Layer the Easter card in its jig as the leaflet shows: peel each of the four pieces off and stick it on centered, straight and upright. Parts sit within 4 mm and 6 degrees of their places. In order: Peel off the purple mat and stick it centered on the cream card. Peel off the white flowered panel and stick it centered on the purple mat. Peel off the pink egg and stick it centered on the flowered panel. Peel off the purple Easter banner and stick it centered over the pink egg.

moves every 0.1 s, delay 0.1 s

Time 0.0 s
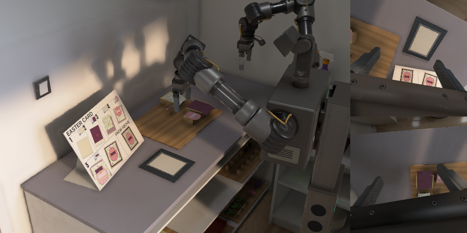C531 R586747785500600500457500410110e648664781 L506755697500600500458500409110e517680637

hold
R500497500 L500497500
R500491500e500491500 L500491500e500491500
R500483500e500482500 L500483500e499483500
R500476499e500477500 L500476499e500477500
R501473499e501476498 L501474499e502476500
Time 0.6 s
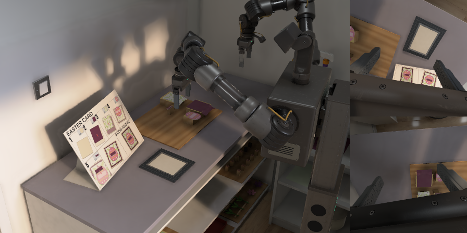C531 R586740785500600500457500410110e648657780 L506748697500600500458500409110e517674637

R500474500e501477498 L500475500e502476500
R500478500e500479500 L500478500e501478500
R500479500e500479500 L500478500e500479500
R500480500e500479500 L500479500e499479500
R500482499e499480502 L500482500e498481500
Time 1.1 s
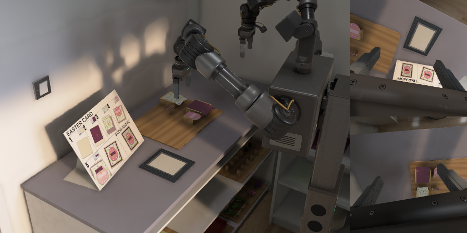C531 R586729785500600500457500410110e648648780 L506737697500600500458500409110e517664637

R500488499e499485503 L500489499e497486500
hold
hold
hold
R500499500
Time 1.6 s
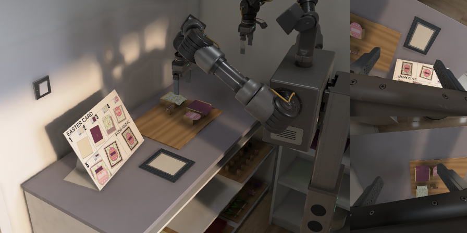C531 R586725785500600500457500410110e648642781 L506733697500600500458500409110e516658637

hold
hold
B500500507
B499500519
B497500534
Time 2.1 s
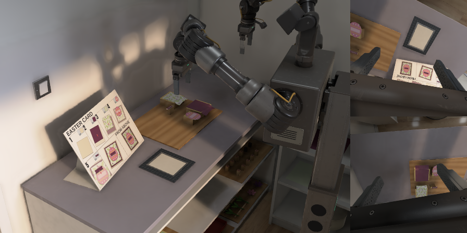C531 R585725784500600500459500409110e647642781 L505733696500600500459500409110e517658636

R498499498 B497500547
R498499497 L499499496 B496500558
B496500566
B495500571
R500499499 B495500572
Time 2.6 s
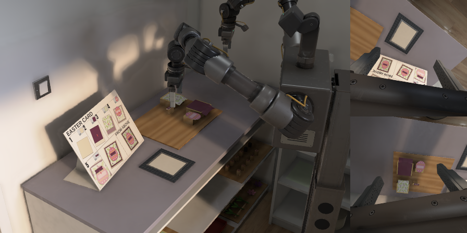C531 R554725769500600500481500402110e615642780 L498733664500600500481500402110e523658608

B495500572
B496500567
B496500560
B496500551
B497500538
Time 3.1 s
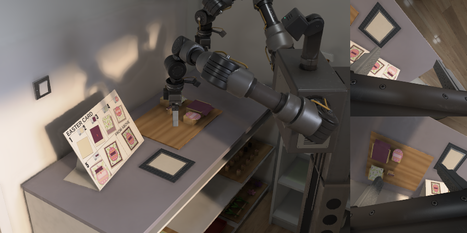C531 R528725746500600500505500400110e584642772 L498733631500600500505500400110e536658583

R501500502 B498500524
R501500503 B499500510
R502500503 L500500503
hold
hold
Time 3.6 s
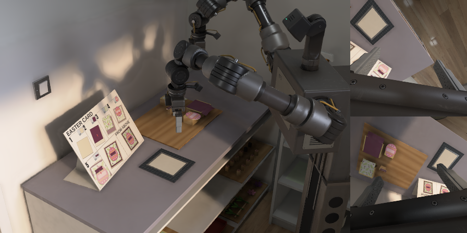C531 R524725742500600500509500400110e579642769 L500733625500600500510500400110e540658579

R500500499
hold
hold
R500500500
hold
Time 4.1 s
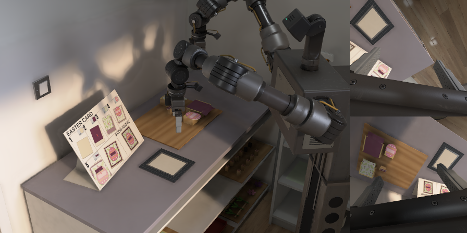C531 R525725742500600500509500400110e580642770 L499733625500600500510500400110e540658579

hold
hold
R504509505502497502460
R508519512504493504460
R513529519506489507460
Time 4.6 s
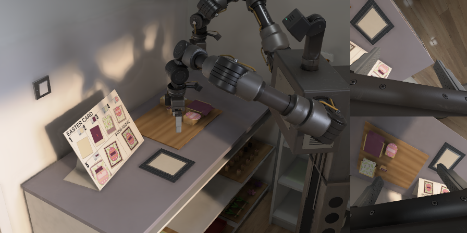C531 R525728743498600502512502401106e580643770 L499733625500600500510500400110e540658579

R516534524507487508460
R517538525508486509460e518522522
R517538525508486509460e519525522
R517537524508487509466e520533525
R516537523508487509500e522535524
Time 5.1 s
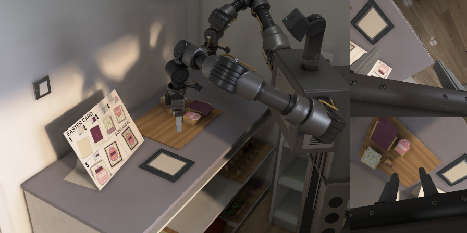C531 R534748757480597513535520409027e591658785 L500733626500600500510500400110e540658579

R515536523508487508500e523538522
R515533523508487508500e528542521
R514532520507488508500e531534516
R514531518507489507500e529510507
R514530518507489507500e526494500
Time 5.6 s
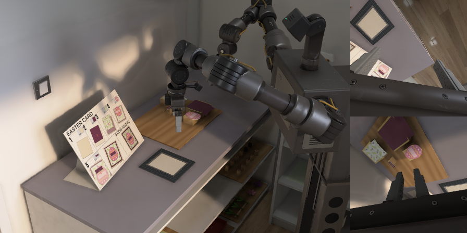C531 R541765767464591518550536421021e602674794 L500733626500600500509500400110e540658579

R514531519507488508500e526491498
R514532521507488508500e524496499
R515532523507488508500e522505501
R515531524507488508500e521515504
R515533523508487509500e516525507
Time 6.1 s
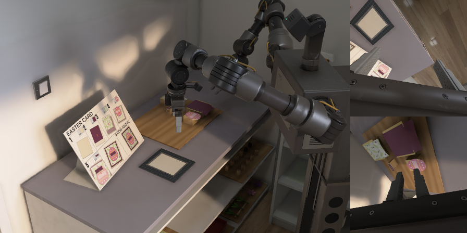C531 R548782777448583520559552438021e614674794 L499733626500600500510500400110e540658579

R515534523508487510500
R514530520507488508500
R511522516506490507500
R506513509504494504500
R502505504502498502500
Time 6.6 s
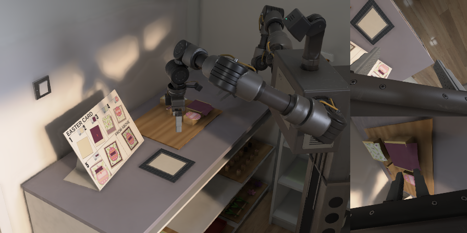C531 R556797787434573517562566458021e617687797 L499733626500600500510500400110e540658579

hold
hold
hold
R496506498500500501500
R491513496501500501500
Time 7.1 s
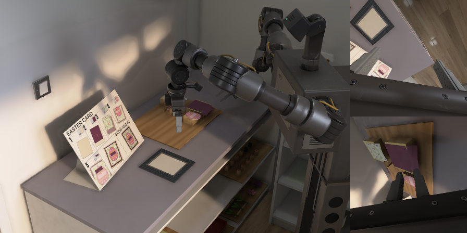C531 R555797788433572518562567459021e616689797 L500733626500600500510500400110e540658579

R485521494502501502500
R482524494502501503500
R485521494
R489516495501500502500
R493516498
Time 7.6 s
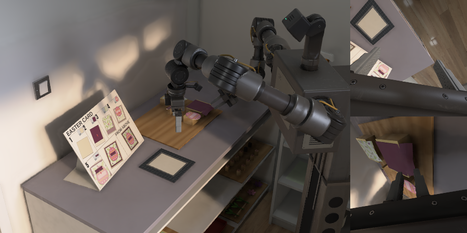C531 R548808785431570519559570460021e607702798 L499733626500600500510500400110e540658579

R496517500
R495512504
R493507505
R492502506
R492498506
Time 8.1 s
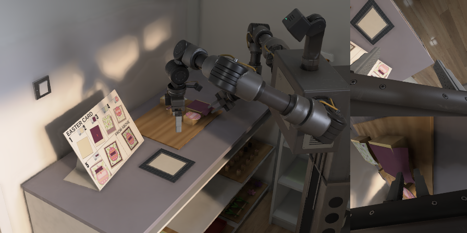C531 R544814786430569520558571460021e602709798 L499733626500600500510500400110e540658579

R494493504
R496490502
hold
R500497500
hold
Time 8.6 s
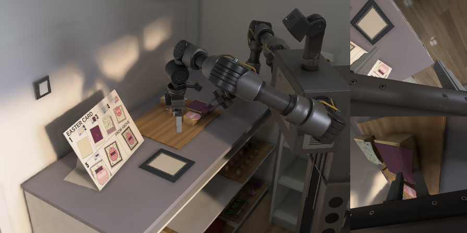C531 R542811788430569520558571460021e604706798 L500733626500600500510500400110e540658579

R500500500500500500478
hold
hold
hold
hold
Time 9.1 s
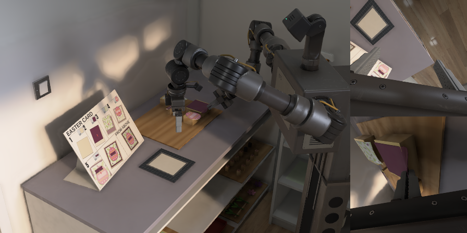C531 R542811787430569520558571460001e604706798 L500733626500600500510500400110e540658579

hold
hold
hold
R499495500499501498500
R498491501497501495500
R496488502496500494500
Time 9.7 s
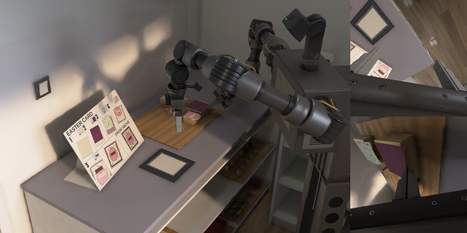C531 R542810788432571519560569459001e604705798 L499733626500600500510500400110e540658579

R495488503496500493500
R494488504496500493500
R493488505496501494500
R491484506497501496500
R489480508499500498500
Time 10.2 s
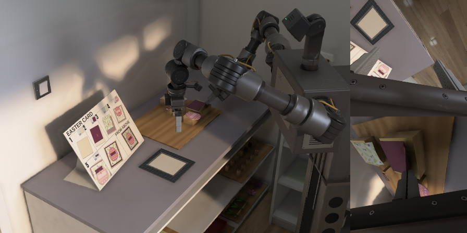C531 R539804790440579513567558454001e611696798 L499733626500600500510500400110e540658579

R486477509
R485475510e510493499
R485474511
R485472510
R488467506
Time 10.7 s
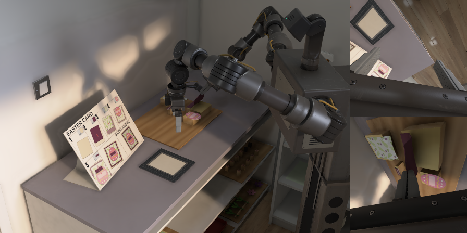C531 R531790795441580513568557454001e616690798 L499733626500600500510500400110e540658579

R489463498
R484472479
R479486462
R475497453
R475500450
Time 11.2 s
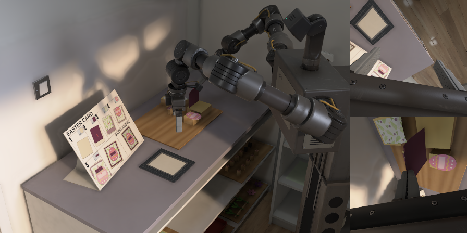C531 R523779786441580513568557454001e615689797 L500733626500600500510500400110e540658579

R476500450
R476500450
R476500450
R477501450
R476502450
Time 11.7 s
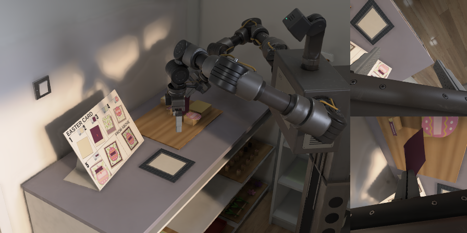C531 R511779759441580513567557454001e594705797 L500733626500600500510500400110e540658579

R476504450e436531474
R476505450e434520469
R476505450e434507464
R477506449e435496459
R477506450e440492456
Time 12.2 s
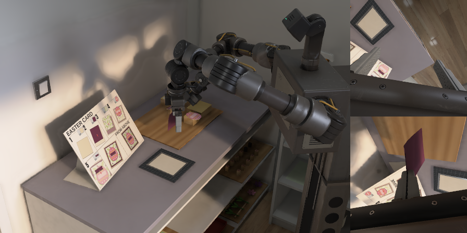C531 R498781733441580513568557454001e562717783 L499733626500600500510500400110e540658579

R477508451e445486453
R477510451e450483450
R477510451e455482447
R478510451e461482445
R478511452e466479443
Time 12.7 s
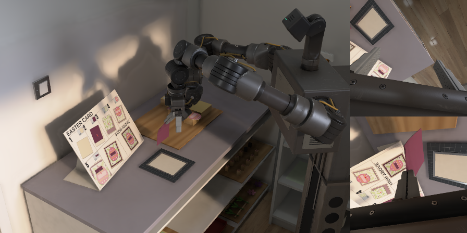C531 R484787705441580513567558454001e530709752 L499733626500600500510500400110e540658579

R479510454e472481444
R483508462e482492455
R488505473e489499471
R494503486
hold
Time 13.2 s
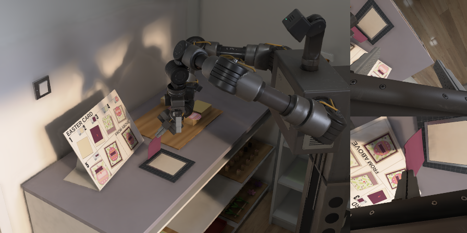C531 R476791688441580513567558454001e521704733 L499733625500600500510500400110e540658579

hold
hold
hold
R500508499
R500516498
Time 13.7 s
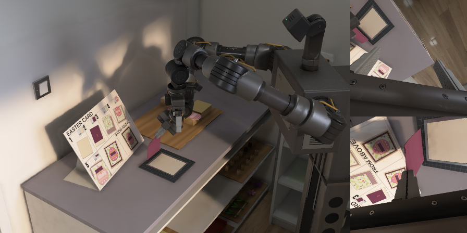C531 R476792688441580513567557454001e521705732 L500733626500600500510500400110e540658579

R507517495
R515512490
R520509486
R520509485e495502478
R520510486e494497474
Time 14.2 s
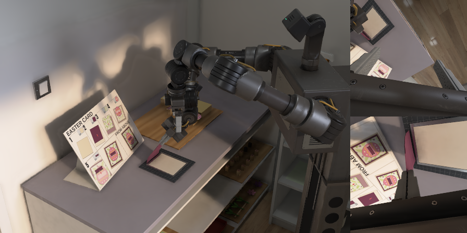C531 R482798683441580513568557454001e520710728 L499733626500600500510500400110e540658579

R518511488e496501476
R515511490e497505481
R513510492e498503482
R509506494e498499485
R506504496e498497489
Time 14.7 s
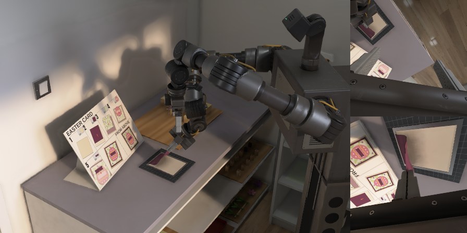C531 R490804677441580513567558454001e517710715 L499733626500600500510500400110e540658579

hold
hold
hold
R501500500
R503500498
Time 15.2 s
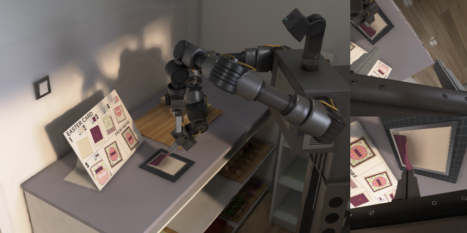C531 R491804677441580513568557454001e517710713 L499733626500600500510500400110e540658579

hold
hold
hold
hold
R502502499
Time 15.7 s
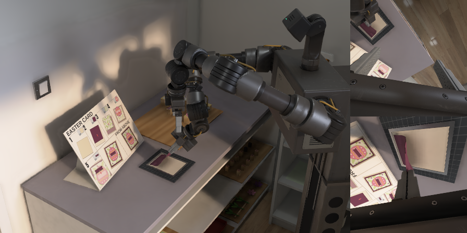C531 R492804677441580513567557454001e517710713 L499733626500600500510500400110e540658579

R503504498
R504507497
R505510497
R506512496
R506513496
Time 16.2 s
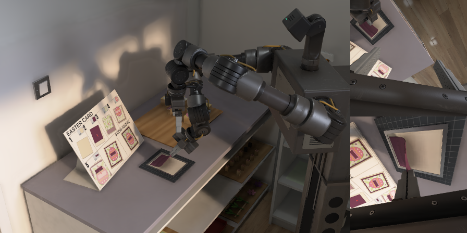C531 R494808675441580513568557454001e517713711 L500733626500600500510500400110e540658579

R505512497
R504511498
R502507499
hold
hold
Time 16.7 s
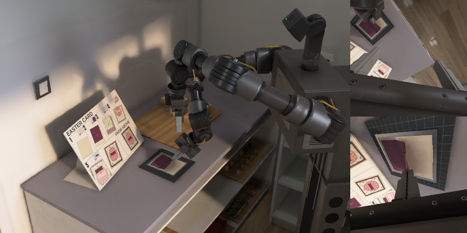C531 R495813674441580513567557454001e518718709 L499733626500600500510500400110e540658579

hold
R500500500500500499512
hold
R500499500500501500500
hold
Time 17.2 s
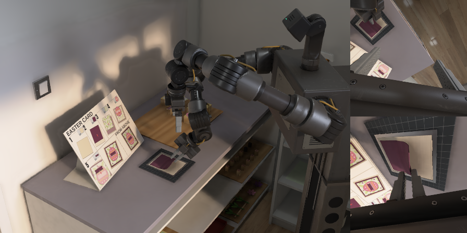C531 R495813674442580513568557454012e518718709 L499733626500600500510500400110e540658579

R501503499
R502510499
R502514499e501508496
R502514498
R502511498499500499500
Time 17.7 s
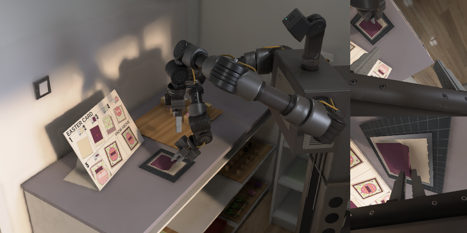C531 R496817674442580513567557453012e518720708 L500733626500600500510500400110e540658579

R502509500498500496500
R501506501495500492500
R500505500492500488500
R499504500489500485507
R499502501489499484500
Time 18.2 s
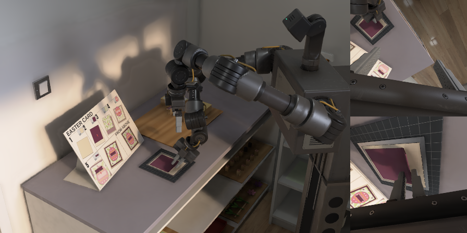C531 R497822673455589505575541448012e519720718 L499733626500600500510500400110e540658579

R500501500488499484500
R501502499488500484500e505494525
R502502498488500484500
R501502498489500484500
R501502499491500488530
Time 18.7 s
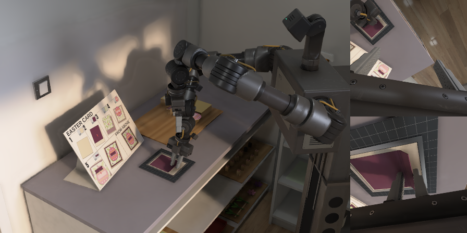C531 R497823673480597487582510443019e521718729 L500733626500600500510500400110e540658579

hold
hold
hold
R499499501502500498500
R496499503505500496500
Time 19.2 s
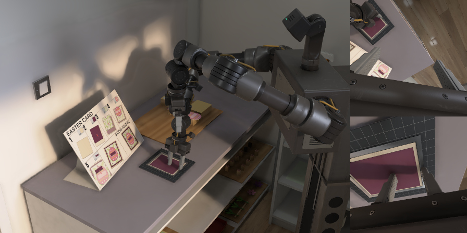C531 R497823673487598482582500443049e522718733 L500733626500600500510500400110e540658579

R494499505508500495500
R493500506509500494500
R494501505509500494500
R497502503509500494500
R499503502507500496500
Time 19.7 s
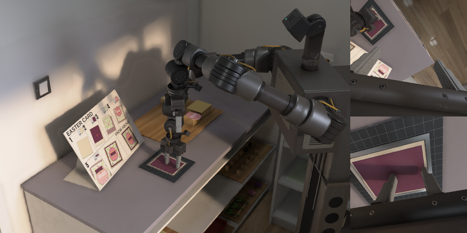C531 R494823676498600497582500443049e519717720 L499733626500600500510500400110e540658579

R500504501503500498500
hold
R501502500
hold
hold
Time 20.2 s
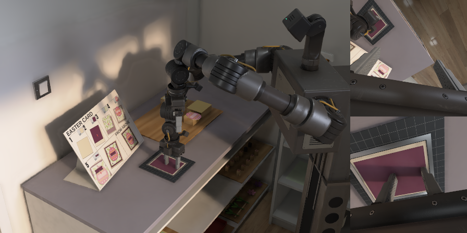C531 R494824676500600500582500443050e519717718 L500733626500600500510500400110e540658579

hold
R501491503500500500472
R502481508500500501500
R504476524501499503500
R507478540502499506500e507479540
R508480550502499507500e512478548
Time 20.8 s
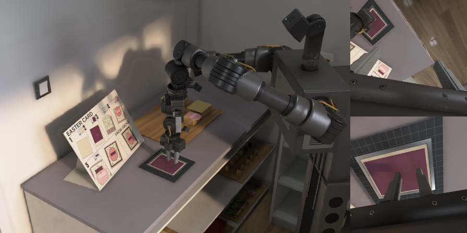C531 R495818680498600501583502444023e519713724 L499733625500600500510500400110e540658579

R509482551502499507500e515479547
R509482552503499507500e519484548
R509484551503500507500e522488548
R508486551503500508500e528497551
R509488552503499508500
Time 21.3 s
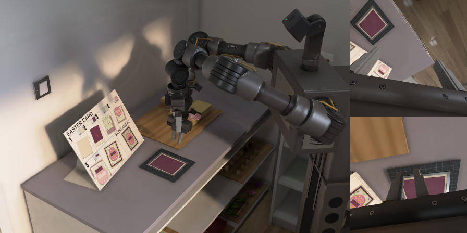C531 R500808710483598505582517445022e531703754 L499733626500600500510500400110e540658579

R509491553503499508500
R509492553502499508500
R509493553502499508500
R510494553503499508500e550507545
R510496554503499508500e554508539
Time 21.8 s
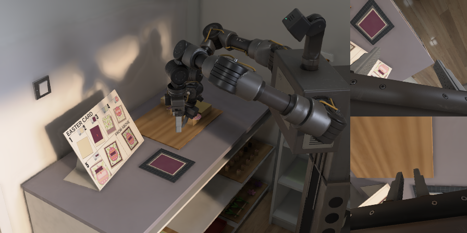C531 R504803735470595509580530448022e548703774 L499733626500600500510500400110e540658579

R510497555503499508500
R509497554503499508500
R509498553503499508500
R509499553502499508500
R509500553502499509500
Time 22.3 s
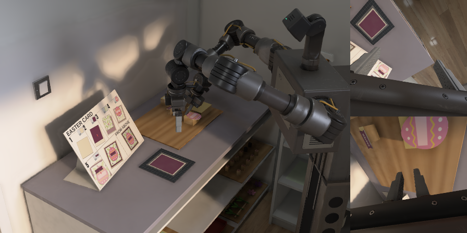C531 R509802763457589513575544451022e577706792 L500733626500600500510500400110e540658579

R509499554503500509500
R510499553503499508500
R509500552503499508500
R509500553502499509500
R509499553502499509500
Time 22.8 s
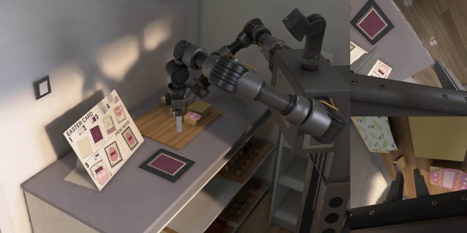C531 R514802791444581516569556454022e600706798 L500733626500600500510500400110e540658579

R510499551503499508500
R508499540502499506500
R506500528502500505500
R502500515501500503500
hold
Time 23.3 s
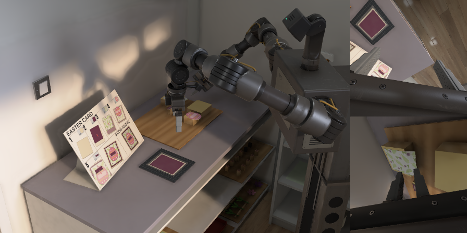C531 R518802814434573518562566458022e608705798 L500733626500600500510500400110e540658579

hold
hold
hold
hold
R494507493501500501500
R487515486502501502500
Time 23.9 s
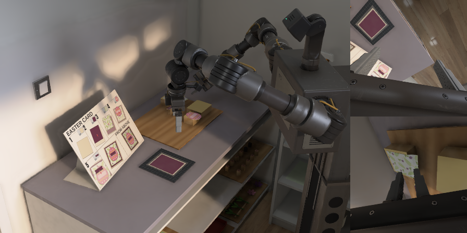C531 R518802815434572519561567458022e606706798 L500733626500600500510500400110e540658579

R484518483502501503500
R485518485502501503500
R490518492501500502500
R495518499
R496513504e488509496
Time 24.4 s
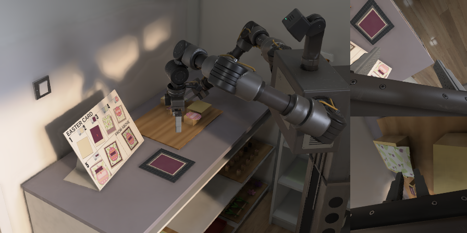C531 R511811809431569521558570459022e593710796 L499733626500600500510500400110e540658579

R493506505e493508498
R492502506e497505498
R491498505
R495494504
R496491502
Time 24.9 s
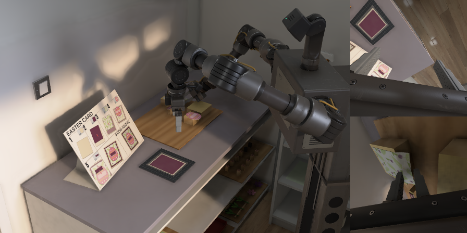C531 R508814812431569521558570459022e591713795 L499733626500600500510500400110e540658579

R499492501
R499496501
hold
R499500500500500500478
hold
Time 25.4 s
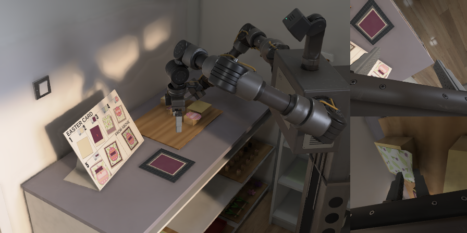C531 R507811812431569521558570459022e592712796 L500733626500600500510500400110e540658579

hold
hold
hold
hold
R499496500499500498500
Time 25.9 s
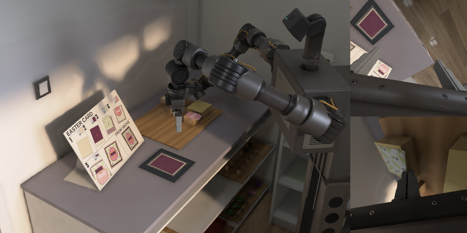C531 R507811812431569521558570460001e592712796 L500733626500600500510500400110e540658579

R499492501497500496500
R498490501496500494500
R497490502495500493500
R494489504495500493500
R493489505496500493500
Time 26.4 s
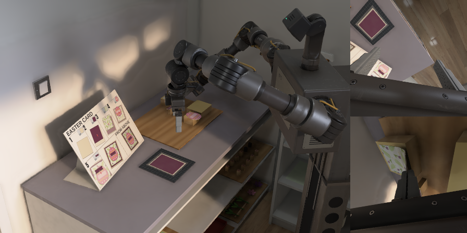C531 R506808813436575517564563456001e593709796 L500733626500600500510500400110e540658579

R491485506497500496500
R489481508
R486477509
R485475510
R485472510
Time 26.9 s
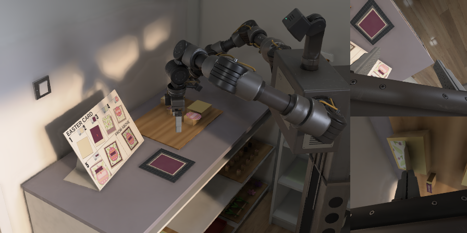C531 R501800816441580514567557453001e592708796 L499733626500600500510500400110e540658579

R486471508
R489467498500500500500
R492466487
R493477469
R493491454
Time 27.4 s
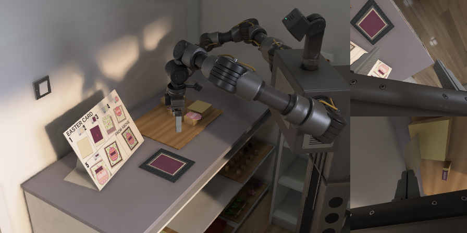C531 R494784817441580513567557453001e592705796 L499733626500600500510500400110e540658579

R492499446
R492501445
R492501445
R494501446
R493500445e476500494
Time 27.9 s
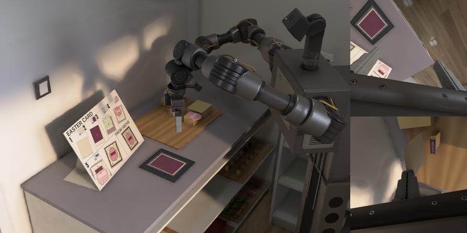C531 R490782788441580514567557453001e586706795 L499733626500600500510500400110e540658579

R493500445e471498491
R493501446e469500490
R493503445
R493504445
R493504445
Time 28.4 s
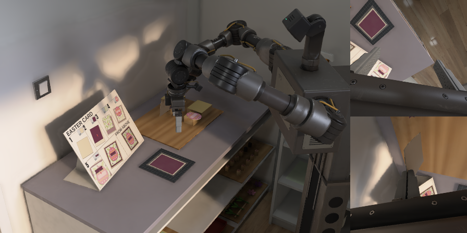C531 R487782762441580514567557453001e574706790 L499733626500600500510500400110e540658579

R493505446
R493505445e455503470
R493506446e455503465
R493507446e455503462
R494509447e457504458
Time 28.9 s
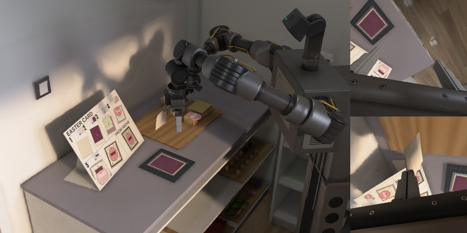C531 R483785734441580513567557453001e551708777 L499733626500600500510500400110e540658579

R494509447
R493509447
R494510445
R494511446e467499444
R494510449e471491443
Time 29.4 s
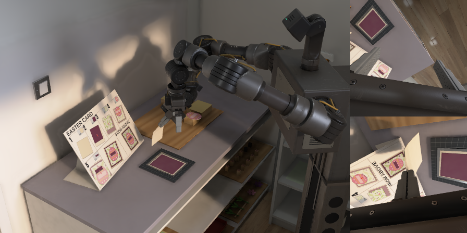C531 R479790706441580513567557453001e531712753 L499733626500600500510500400110e540658579

R494506459e479490452
R497505471e487495467
R499503486
hold
R500499500
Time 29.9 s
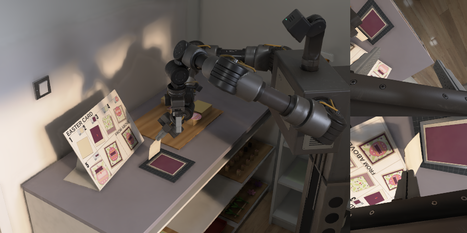C531 R477794687441580514567558453001e521709731 L499733625500600500510500400110e540658579

hold
hold
hold
R501507499
R502514498
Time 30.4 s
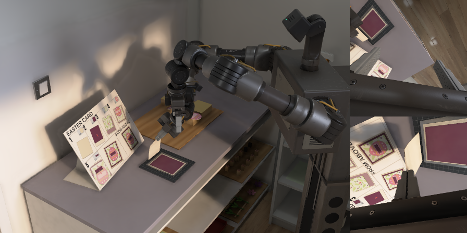C531 R477794687441580513567557453001e521709731 L499733625500600500510500400110e540658579

R508515494500499500500
R515511490
R519508487e495500483
R520508486e494495475
R518509487e494494473
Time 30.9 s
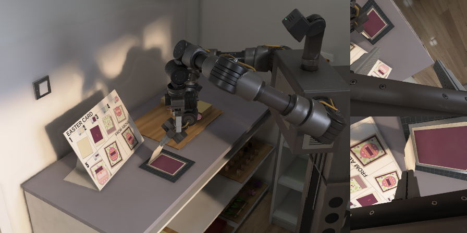C531 R482800683441580513568557454001e520713727 L499733626500600500510500400110e540658579

R517510488e496498474
R515510491e498502479
R513509493e499505485
R509507495
R505504496
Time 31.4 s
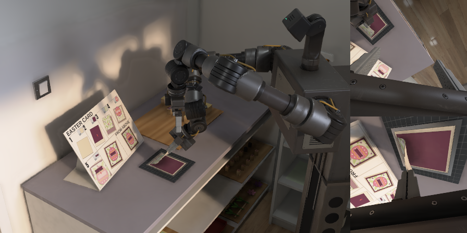C531 R490805677441580513568557454001e518712716 L499733626500600500510500400110e540658579

hold
hold
hold
R501502500
R502504499
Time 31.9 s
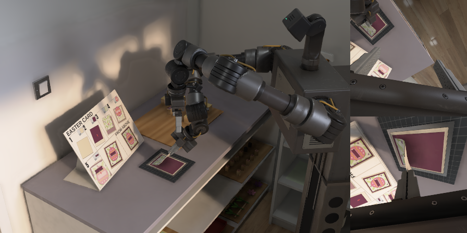C531 R492806676441580513568557454001e518713714 L499733626500600500510500400110e540658579

R504507498
R505509497
R505511497
R505511497
R504511497
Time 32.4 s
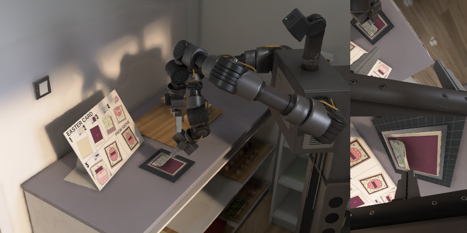C531 R494810675441580513568557454001e518718712 L499733626500600500510500400110e540658579

R503510497500500500512
R501506499
R501502500
hold
R501501500
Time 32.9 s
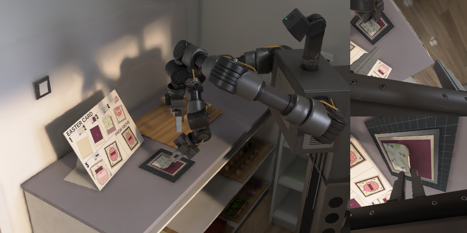C531 R495814675441580513568557454012e518720711 L499733626500600500510500400110e540658579

R501505499
R501510499
R502512498
R502511498
R502510499498501497500
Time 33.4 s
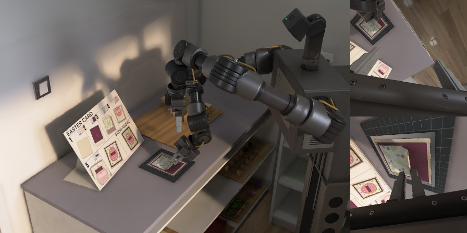C531 R495817674441580513568557454012e519723711 L499733626500600500510500400110e540658579

R501508500496501494500e500496511
R501505500493500490500e500490523
R501504500491499487507
R500503500489500485500
R499502500489500484500
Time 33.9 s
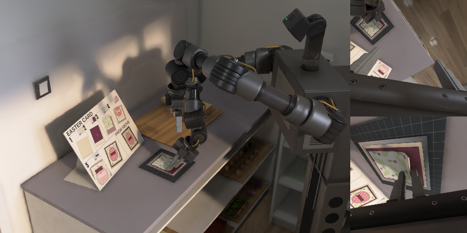C531 R496821674455589505575541448015e520721722 L500733626500600500510500400110e540658579

R500501500489499484500
R501502498488499484500
R501503499488500484500
R500503500489500485530
R500501500493500490500
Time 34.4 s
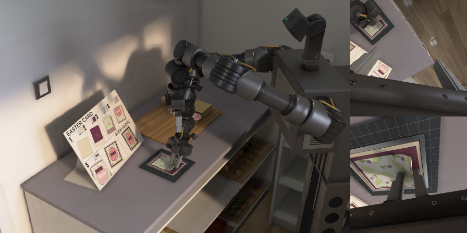C531 R496823674482597486582507443026e523721733 L500733626500600500510500400110e540658579

hold
hold
R500500500501500500500
R497499502504500498500
R495498505507500496500
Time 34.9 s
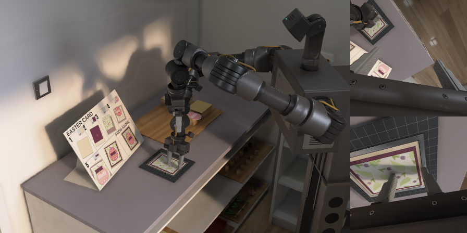C531 R496823673488598482582500443049e523721734 L500733626500600500510500400110e540658579

R493499506508500494500
R493500505509500494500
R496502503509500494500
R498503502508500495500
R499504501505500497500
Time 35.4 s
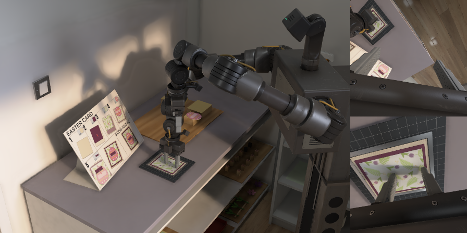C531 R493823676497600496582500443049e520719723 L499733626500600500510500400110e540658579

R500504501
hold
hold
R502492503500499500523e499492504
R503482508500497499500e499482510
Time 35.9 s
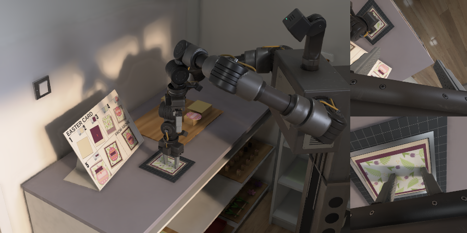C531 R493824676500600500583500444049e519718719 L500733626500600500510500400110e540658579

R505476519500491500500
R510478530500485500500
R512481537500483500500
R511482539500482500500
R511484538500482500500
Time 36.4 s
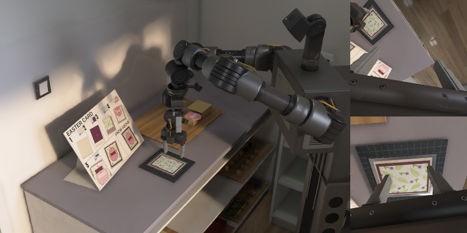C531 R497813690500600500593500463072e522707735 L500733626500600500510500400110e540658579

R512486537500482499500
R512489537500482499500e514483531
R511490537500482500500e517490533
R512492537500482500500e520498535
R512494538500482500500
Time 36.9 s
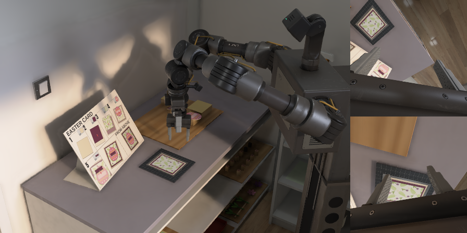C531 R502807707500600500600500492072e528701750 L499733625500600500510500400110e540658579

R511495538500482500500
R511497538501482500500e522499530
R511497537501482500500e524503530
R512497537500482500500
R512498538500482500500
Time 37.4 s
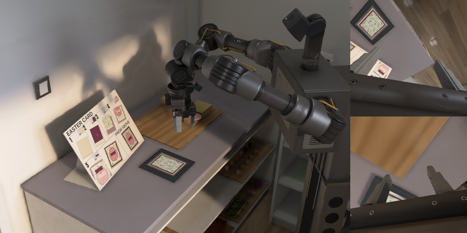C531 R508804727500600500597500525072e540701767 L499733626500600500510500400110e540658579

R511499538500482500500
R512500538500481500500e527504523
R512500537500482500500e528505523
R512500538501482500500
R511500538501482500500
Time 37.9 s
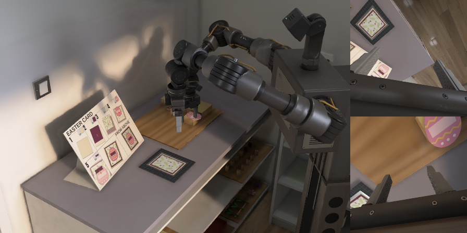C531 R515804747500600500583500555072e555702780 L499733626500600500510500400110e539658579

R511500538500481500500
R511500537500482500500e526506515
R510500531500485500500e523505512
R508500525501488500500
R504499513
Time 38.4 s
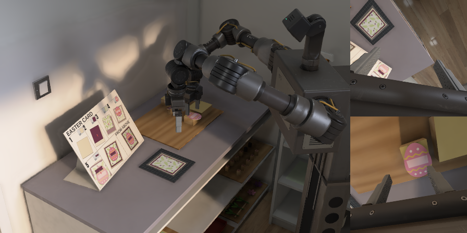C531 R520804766500600500562500578072e568703788 L500733626500600500510500400110e540658579

R501500504500498500500
hold
hold
hold
R504509500
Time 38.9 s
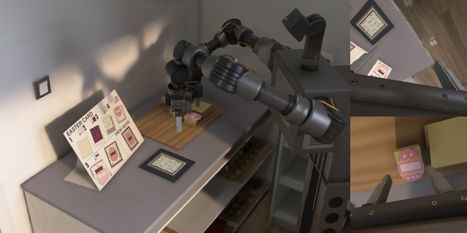C531 R521804770500600500557500582072e570703789 L499733626500600500510500400110e540658579

R507518499
R506520499
R503516500500501500500
R501513500
R501511500
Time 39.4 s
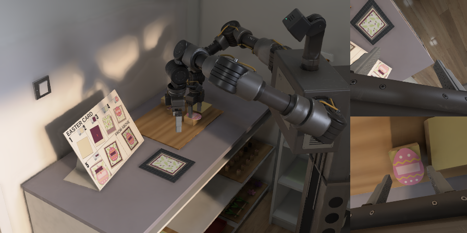C531 R523811769500600500558500582072e569706788 L499733626500600500510500400110e540658579

R500506500
hold
R500500499
R500500499500500500486
hold
hold
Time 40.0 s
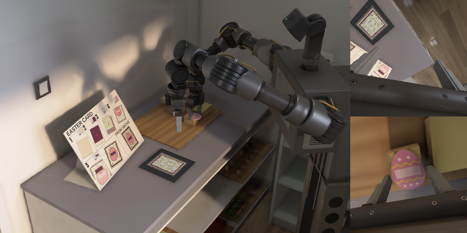C531 R524815769500600500558500582072e568707788 L500733626500600500510500400110e540658579

hold
hold
hold
R500493500
R499486498
R495483485
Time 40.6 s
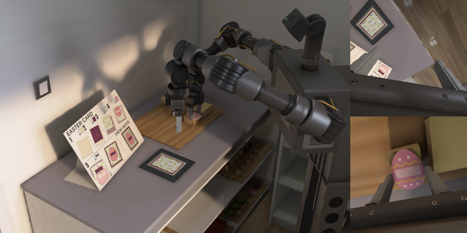C531 R523812769500600500558500582063e569706788 L499733626500600500510500400110e540658579

R490486471
R485492457e471496484
R481498450e462498477
R479500446500499500500
R480501446
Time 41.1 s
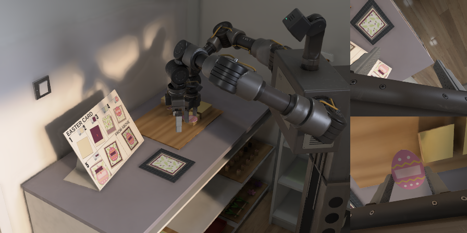C531 R516808751500600500558500582063e559705782 L499733626500600500510500400110e540658579

R481501446
R481501446
R481502447
R480503447e466503459
R480505446
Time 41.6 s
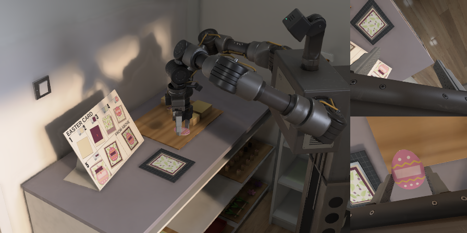C531 R506809722500600500557500582063e539708765 L500733626500600500510500400110e540658579

R480505446
R481507447
R481508447
R482510448500499500500
R482510450
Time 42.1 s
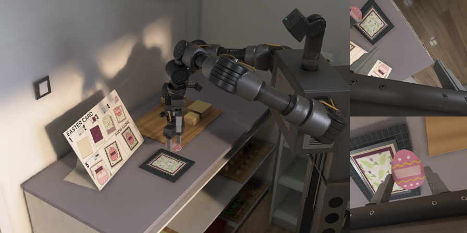C531 R496813694500600500557500582063e525712741 L500733626500600500510500400110e540658579

R485509459
R489506471
R494502485
hold
hold
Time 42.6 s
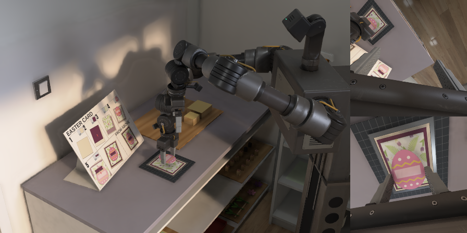C531 R489816678500600500557500582063e519716722 L499733625500600500510500400110e540658579

hold
hold
R500508501e500502498
R501515502
R501516502500501501500
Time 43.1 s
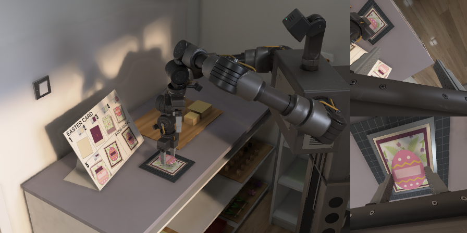C531 R490818679500600500557500582063e519716721 L500733626500600500510500400110e540658579

R500512501
R500508500
R500505499
R500503499
hold
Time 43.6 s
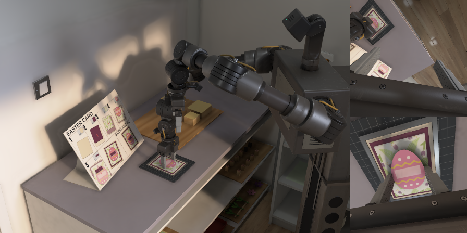C531 R490824679499600500557500582063e520720721 L499733626500600500510500400110e540658579

hold
R500500500500500500510
R500500500500500500507
hold
hold
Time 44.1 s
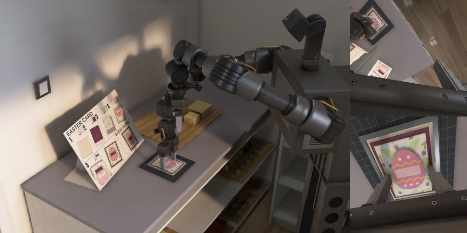C531 R490824679500600500557500582070e520721720 L500733626500600500510500400110e540658579

hold
R500497500
R500493501
R498493502
R496496503
R496499502
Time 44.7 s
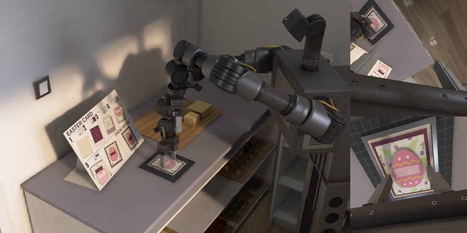C531 R489822680499600500557500582070e520719721 L500733626500600500510500400110e540658579

hold
R500500500
R501500500500500500460
hold
hold
hold
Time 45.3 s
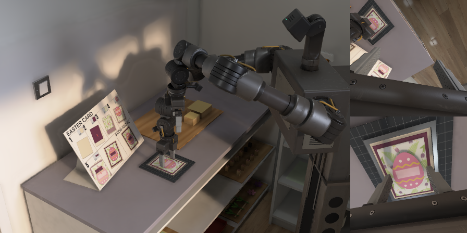C531 R488822680499600500557500582069e520719721 L500733626500600500510500400110e540658579

hold
hold
R500500500
R500502500
R500505500
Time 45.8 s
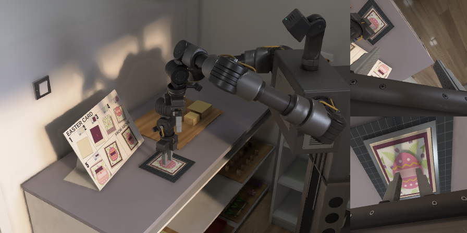C531 R488822680499600500557500582030e520719721 L499733626500600500510500400110e540658579

R500506500
R500505500
hold
hold
hold
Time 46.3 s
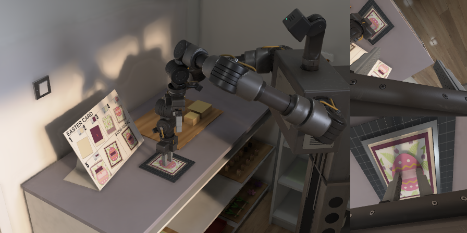C531 R488823680499600500557500582030e520720720 L500733626500600500510500400110e540658579

R500491503500500500523
R501481510
R501476527
R502479543
R502481553
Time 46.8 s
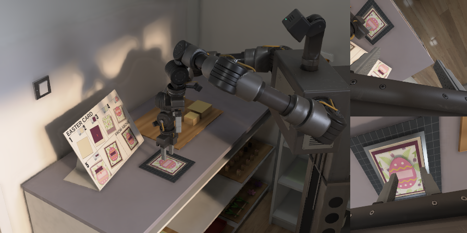C531 R489816688499600500557500582052e520716726 L499733625500600500510500400110e540658579

R502482554e514482543
R502485554e515482539
R502487554
R502490555
R503492556
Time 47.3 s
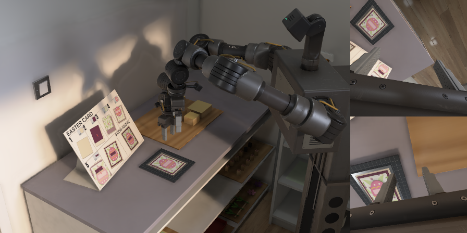C531 R490808719499600500557500582053e530707753 L499733625500600500510500400110e540658579

R502494556
R502496557
R502497556
R502498555
R502499556e515496517
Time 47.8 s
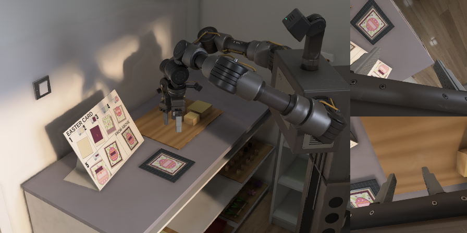C531 R491806746500600500557500582053e539705765 L499733626500600500510500400110e540658579

R502499556
R501499556
R502500557
R502500555
R502500553
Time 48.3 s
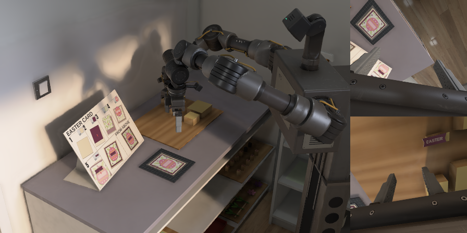C531 R492805775500600500557500582053e545705772 L500733626500600500510500400110e540658579

R501500543
R501499531e497511498
R501499516
hold
R500500500
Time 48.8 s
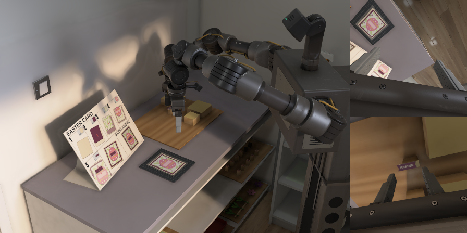C531 R493805792500600500557500582053e545709771 L499733626500600500510500400110e540658579

hold
hold
R498508499500501500500
R496515499
R496517499
R497514499
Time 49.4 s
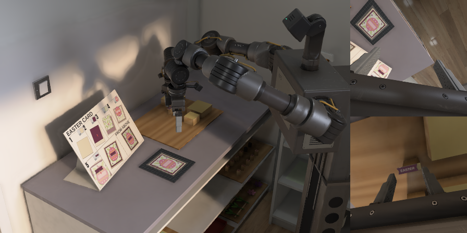C531 R492809792500600500558500581053e544712770 L500733626500600500510500400110e540658579

R500512500
R501510500
hold
R500502500
hold
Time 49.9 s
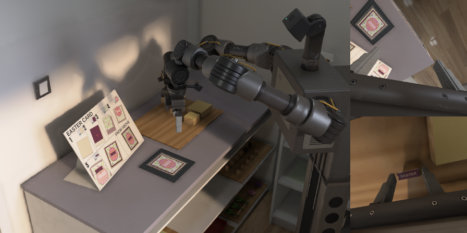C531 R491814792500600500558500581053e542716767 L500733626500600500510500400110e540658579

R500501500500500500489
hold
hold
R500501500
hold
hold
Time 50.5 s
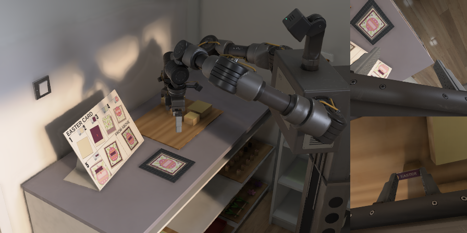C531 R491814792500600500558500581045e542716767 L500733626500600500510500400110e540658579

R500495500
R500489498
R500484488
R499484476
R499489464
R499496456
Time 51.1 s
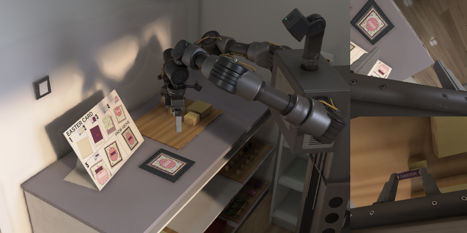C531 R491809787500600500558500581045e544711770 L499733626500600500510500400110e540658579

R499500452
R499501451
R499500451
R500500452
R500501451e488499488
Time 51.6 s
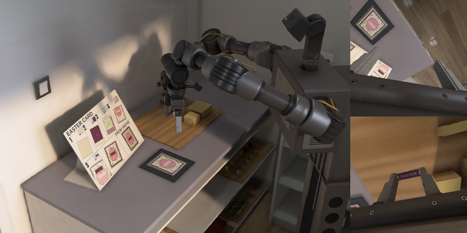C531 R490808761499600500558500581045e543709769 L499733626500600500510500400110e540658579

R499501451500499499500e487499484
R499501451e485501482
R499502452e486501481
R499503452
R499503452
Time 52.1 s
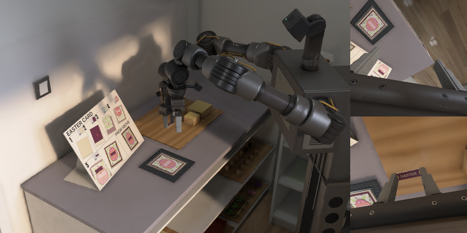C531 R490809737500600501557500582045e537709762 L499733626500600500510500400110e540658579

R499504451
R499504452
R499505452
R499506452
R499507452
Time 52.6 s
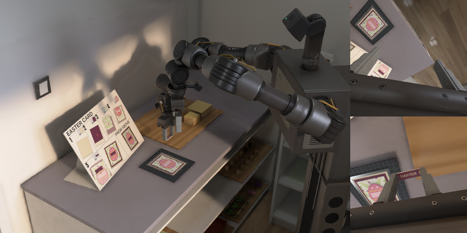C531 R489811712500600500557499582045e528713748 L499733626500600500510500400110e540658579

R499508452
R499508452
R499507455
R500506463e491504468
R500505473
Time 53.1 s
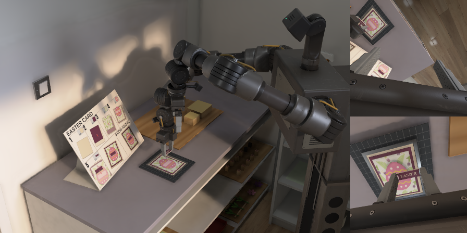C531 R488815687500600500557499582045e521718729 L499733626500600500510500400110e540658579

R500502486499499501500
hold
hold
hold
hold
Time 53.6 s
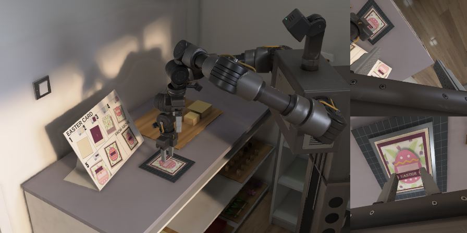C531 R488816680500600500557501582045e520718724 L500733626500600500510500400110e540658579

R500507499501501500500
R500513500
R500514500
R499511501
R500508500
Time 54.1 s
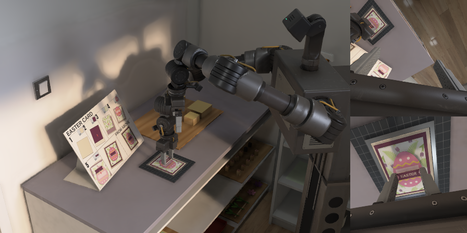C531 R488820680500600501558500582045e520721722 L499733626500600500510500400110e540658579

R501505500
R501503500
R500502500
R500501500
R500501500500500500506
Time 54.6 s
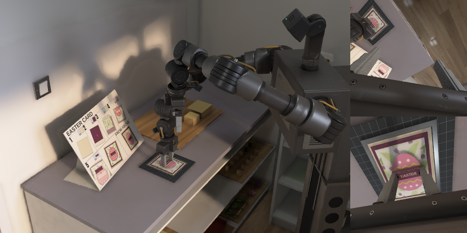C531 R488823680500600500557500582045e520723721 L500733626500600500510500400110e540658579

hold
hold
hold
R500500500
R500497500
R500493500
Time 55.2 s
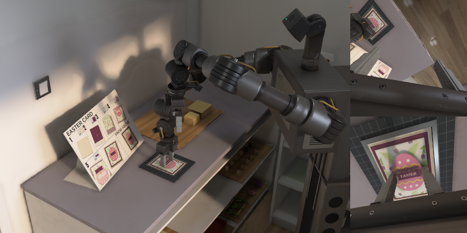C531 R488823680500600500557500582051e520723721 L499733626500600500510500400110e540658579

R500492500
R500495500
hold
hold
R500500500500500499465
hold
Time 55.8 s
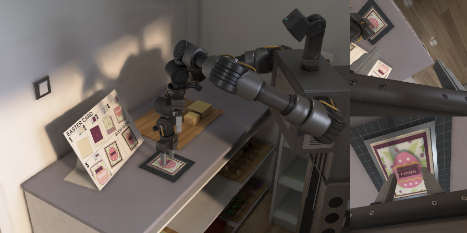C531 R488821680500600500557500582051e520721722 L499733626500600500510500400110e540658579

R500499500500500500500
hold
R500500500
hold
R500502500
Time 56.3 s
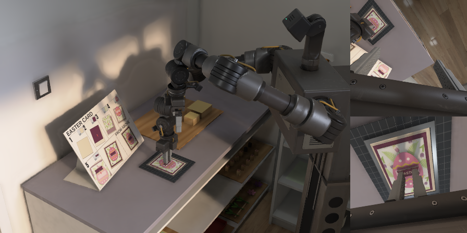C531 R488821680500600500557500582016e520721722 L500733626500600500510500400110e540658579

R500504500
R500505500
R500505500
R500503499
hold
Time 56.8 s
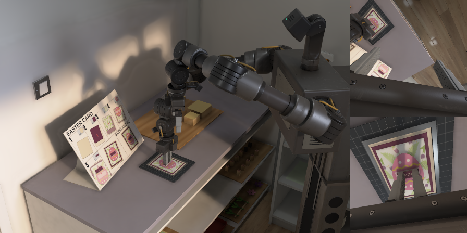C531 R488823680500600500557499582016e520723721 L500733626500600500510500400110e540658579

hold
hold
R501492500
R501479499500500500540
R501464499500500500540
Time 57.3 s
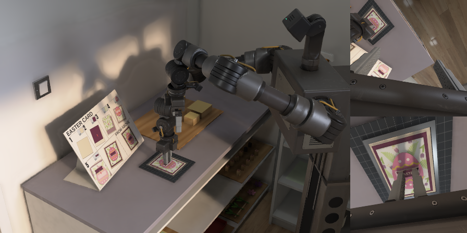C531 R488820680500600501557499582016e520722722 L499733626500600500510500400110e540658579

R503454498500500500540
R504450498500500500540e498465509
R504452497500500500540e497459504
R504462498e499461501
R503473499e500470499
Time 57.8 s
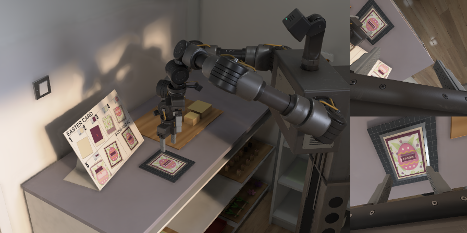C531 R490797679499600500557500582076e519706726 L500733626500600500510500400110e540658579

R502485499e500482499
hold
hold
hold
R500500500
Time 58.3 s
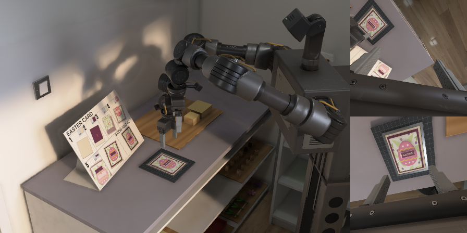C531 R490792679500600500558500582080e519698726 L499733626500600500510500400110e540658579

hold
hold
hold
hold
hold
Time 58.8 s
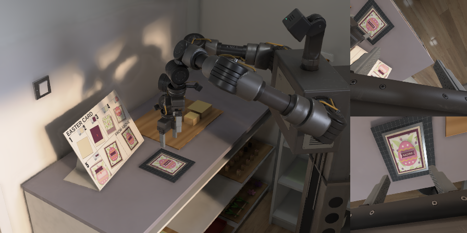C531 R490792679500600500557500582080e519698726 L500733626500600500510500400110e540658579

hold
hold
hold
hold
hold
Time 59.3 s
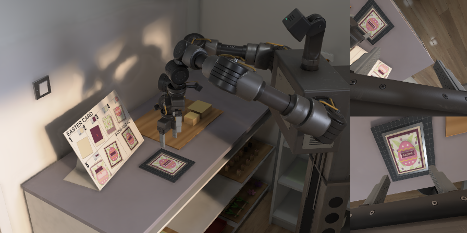C531 R490792679500600500557500582080e519698726 L499733626500600500510500400110e540658579

done
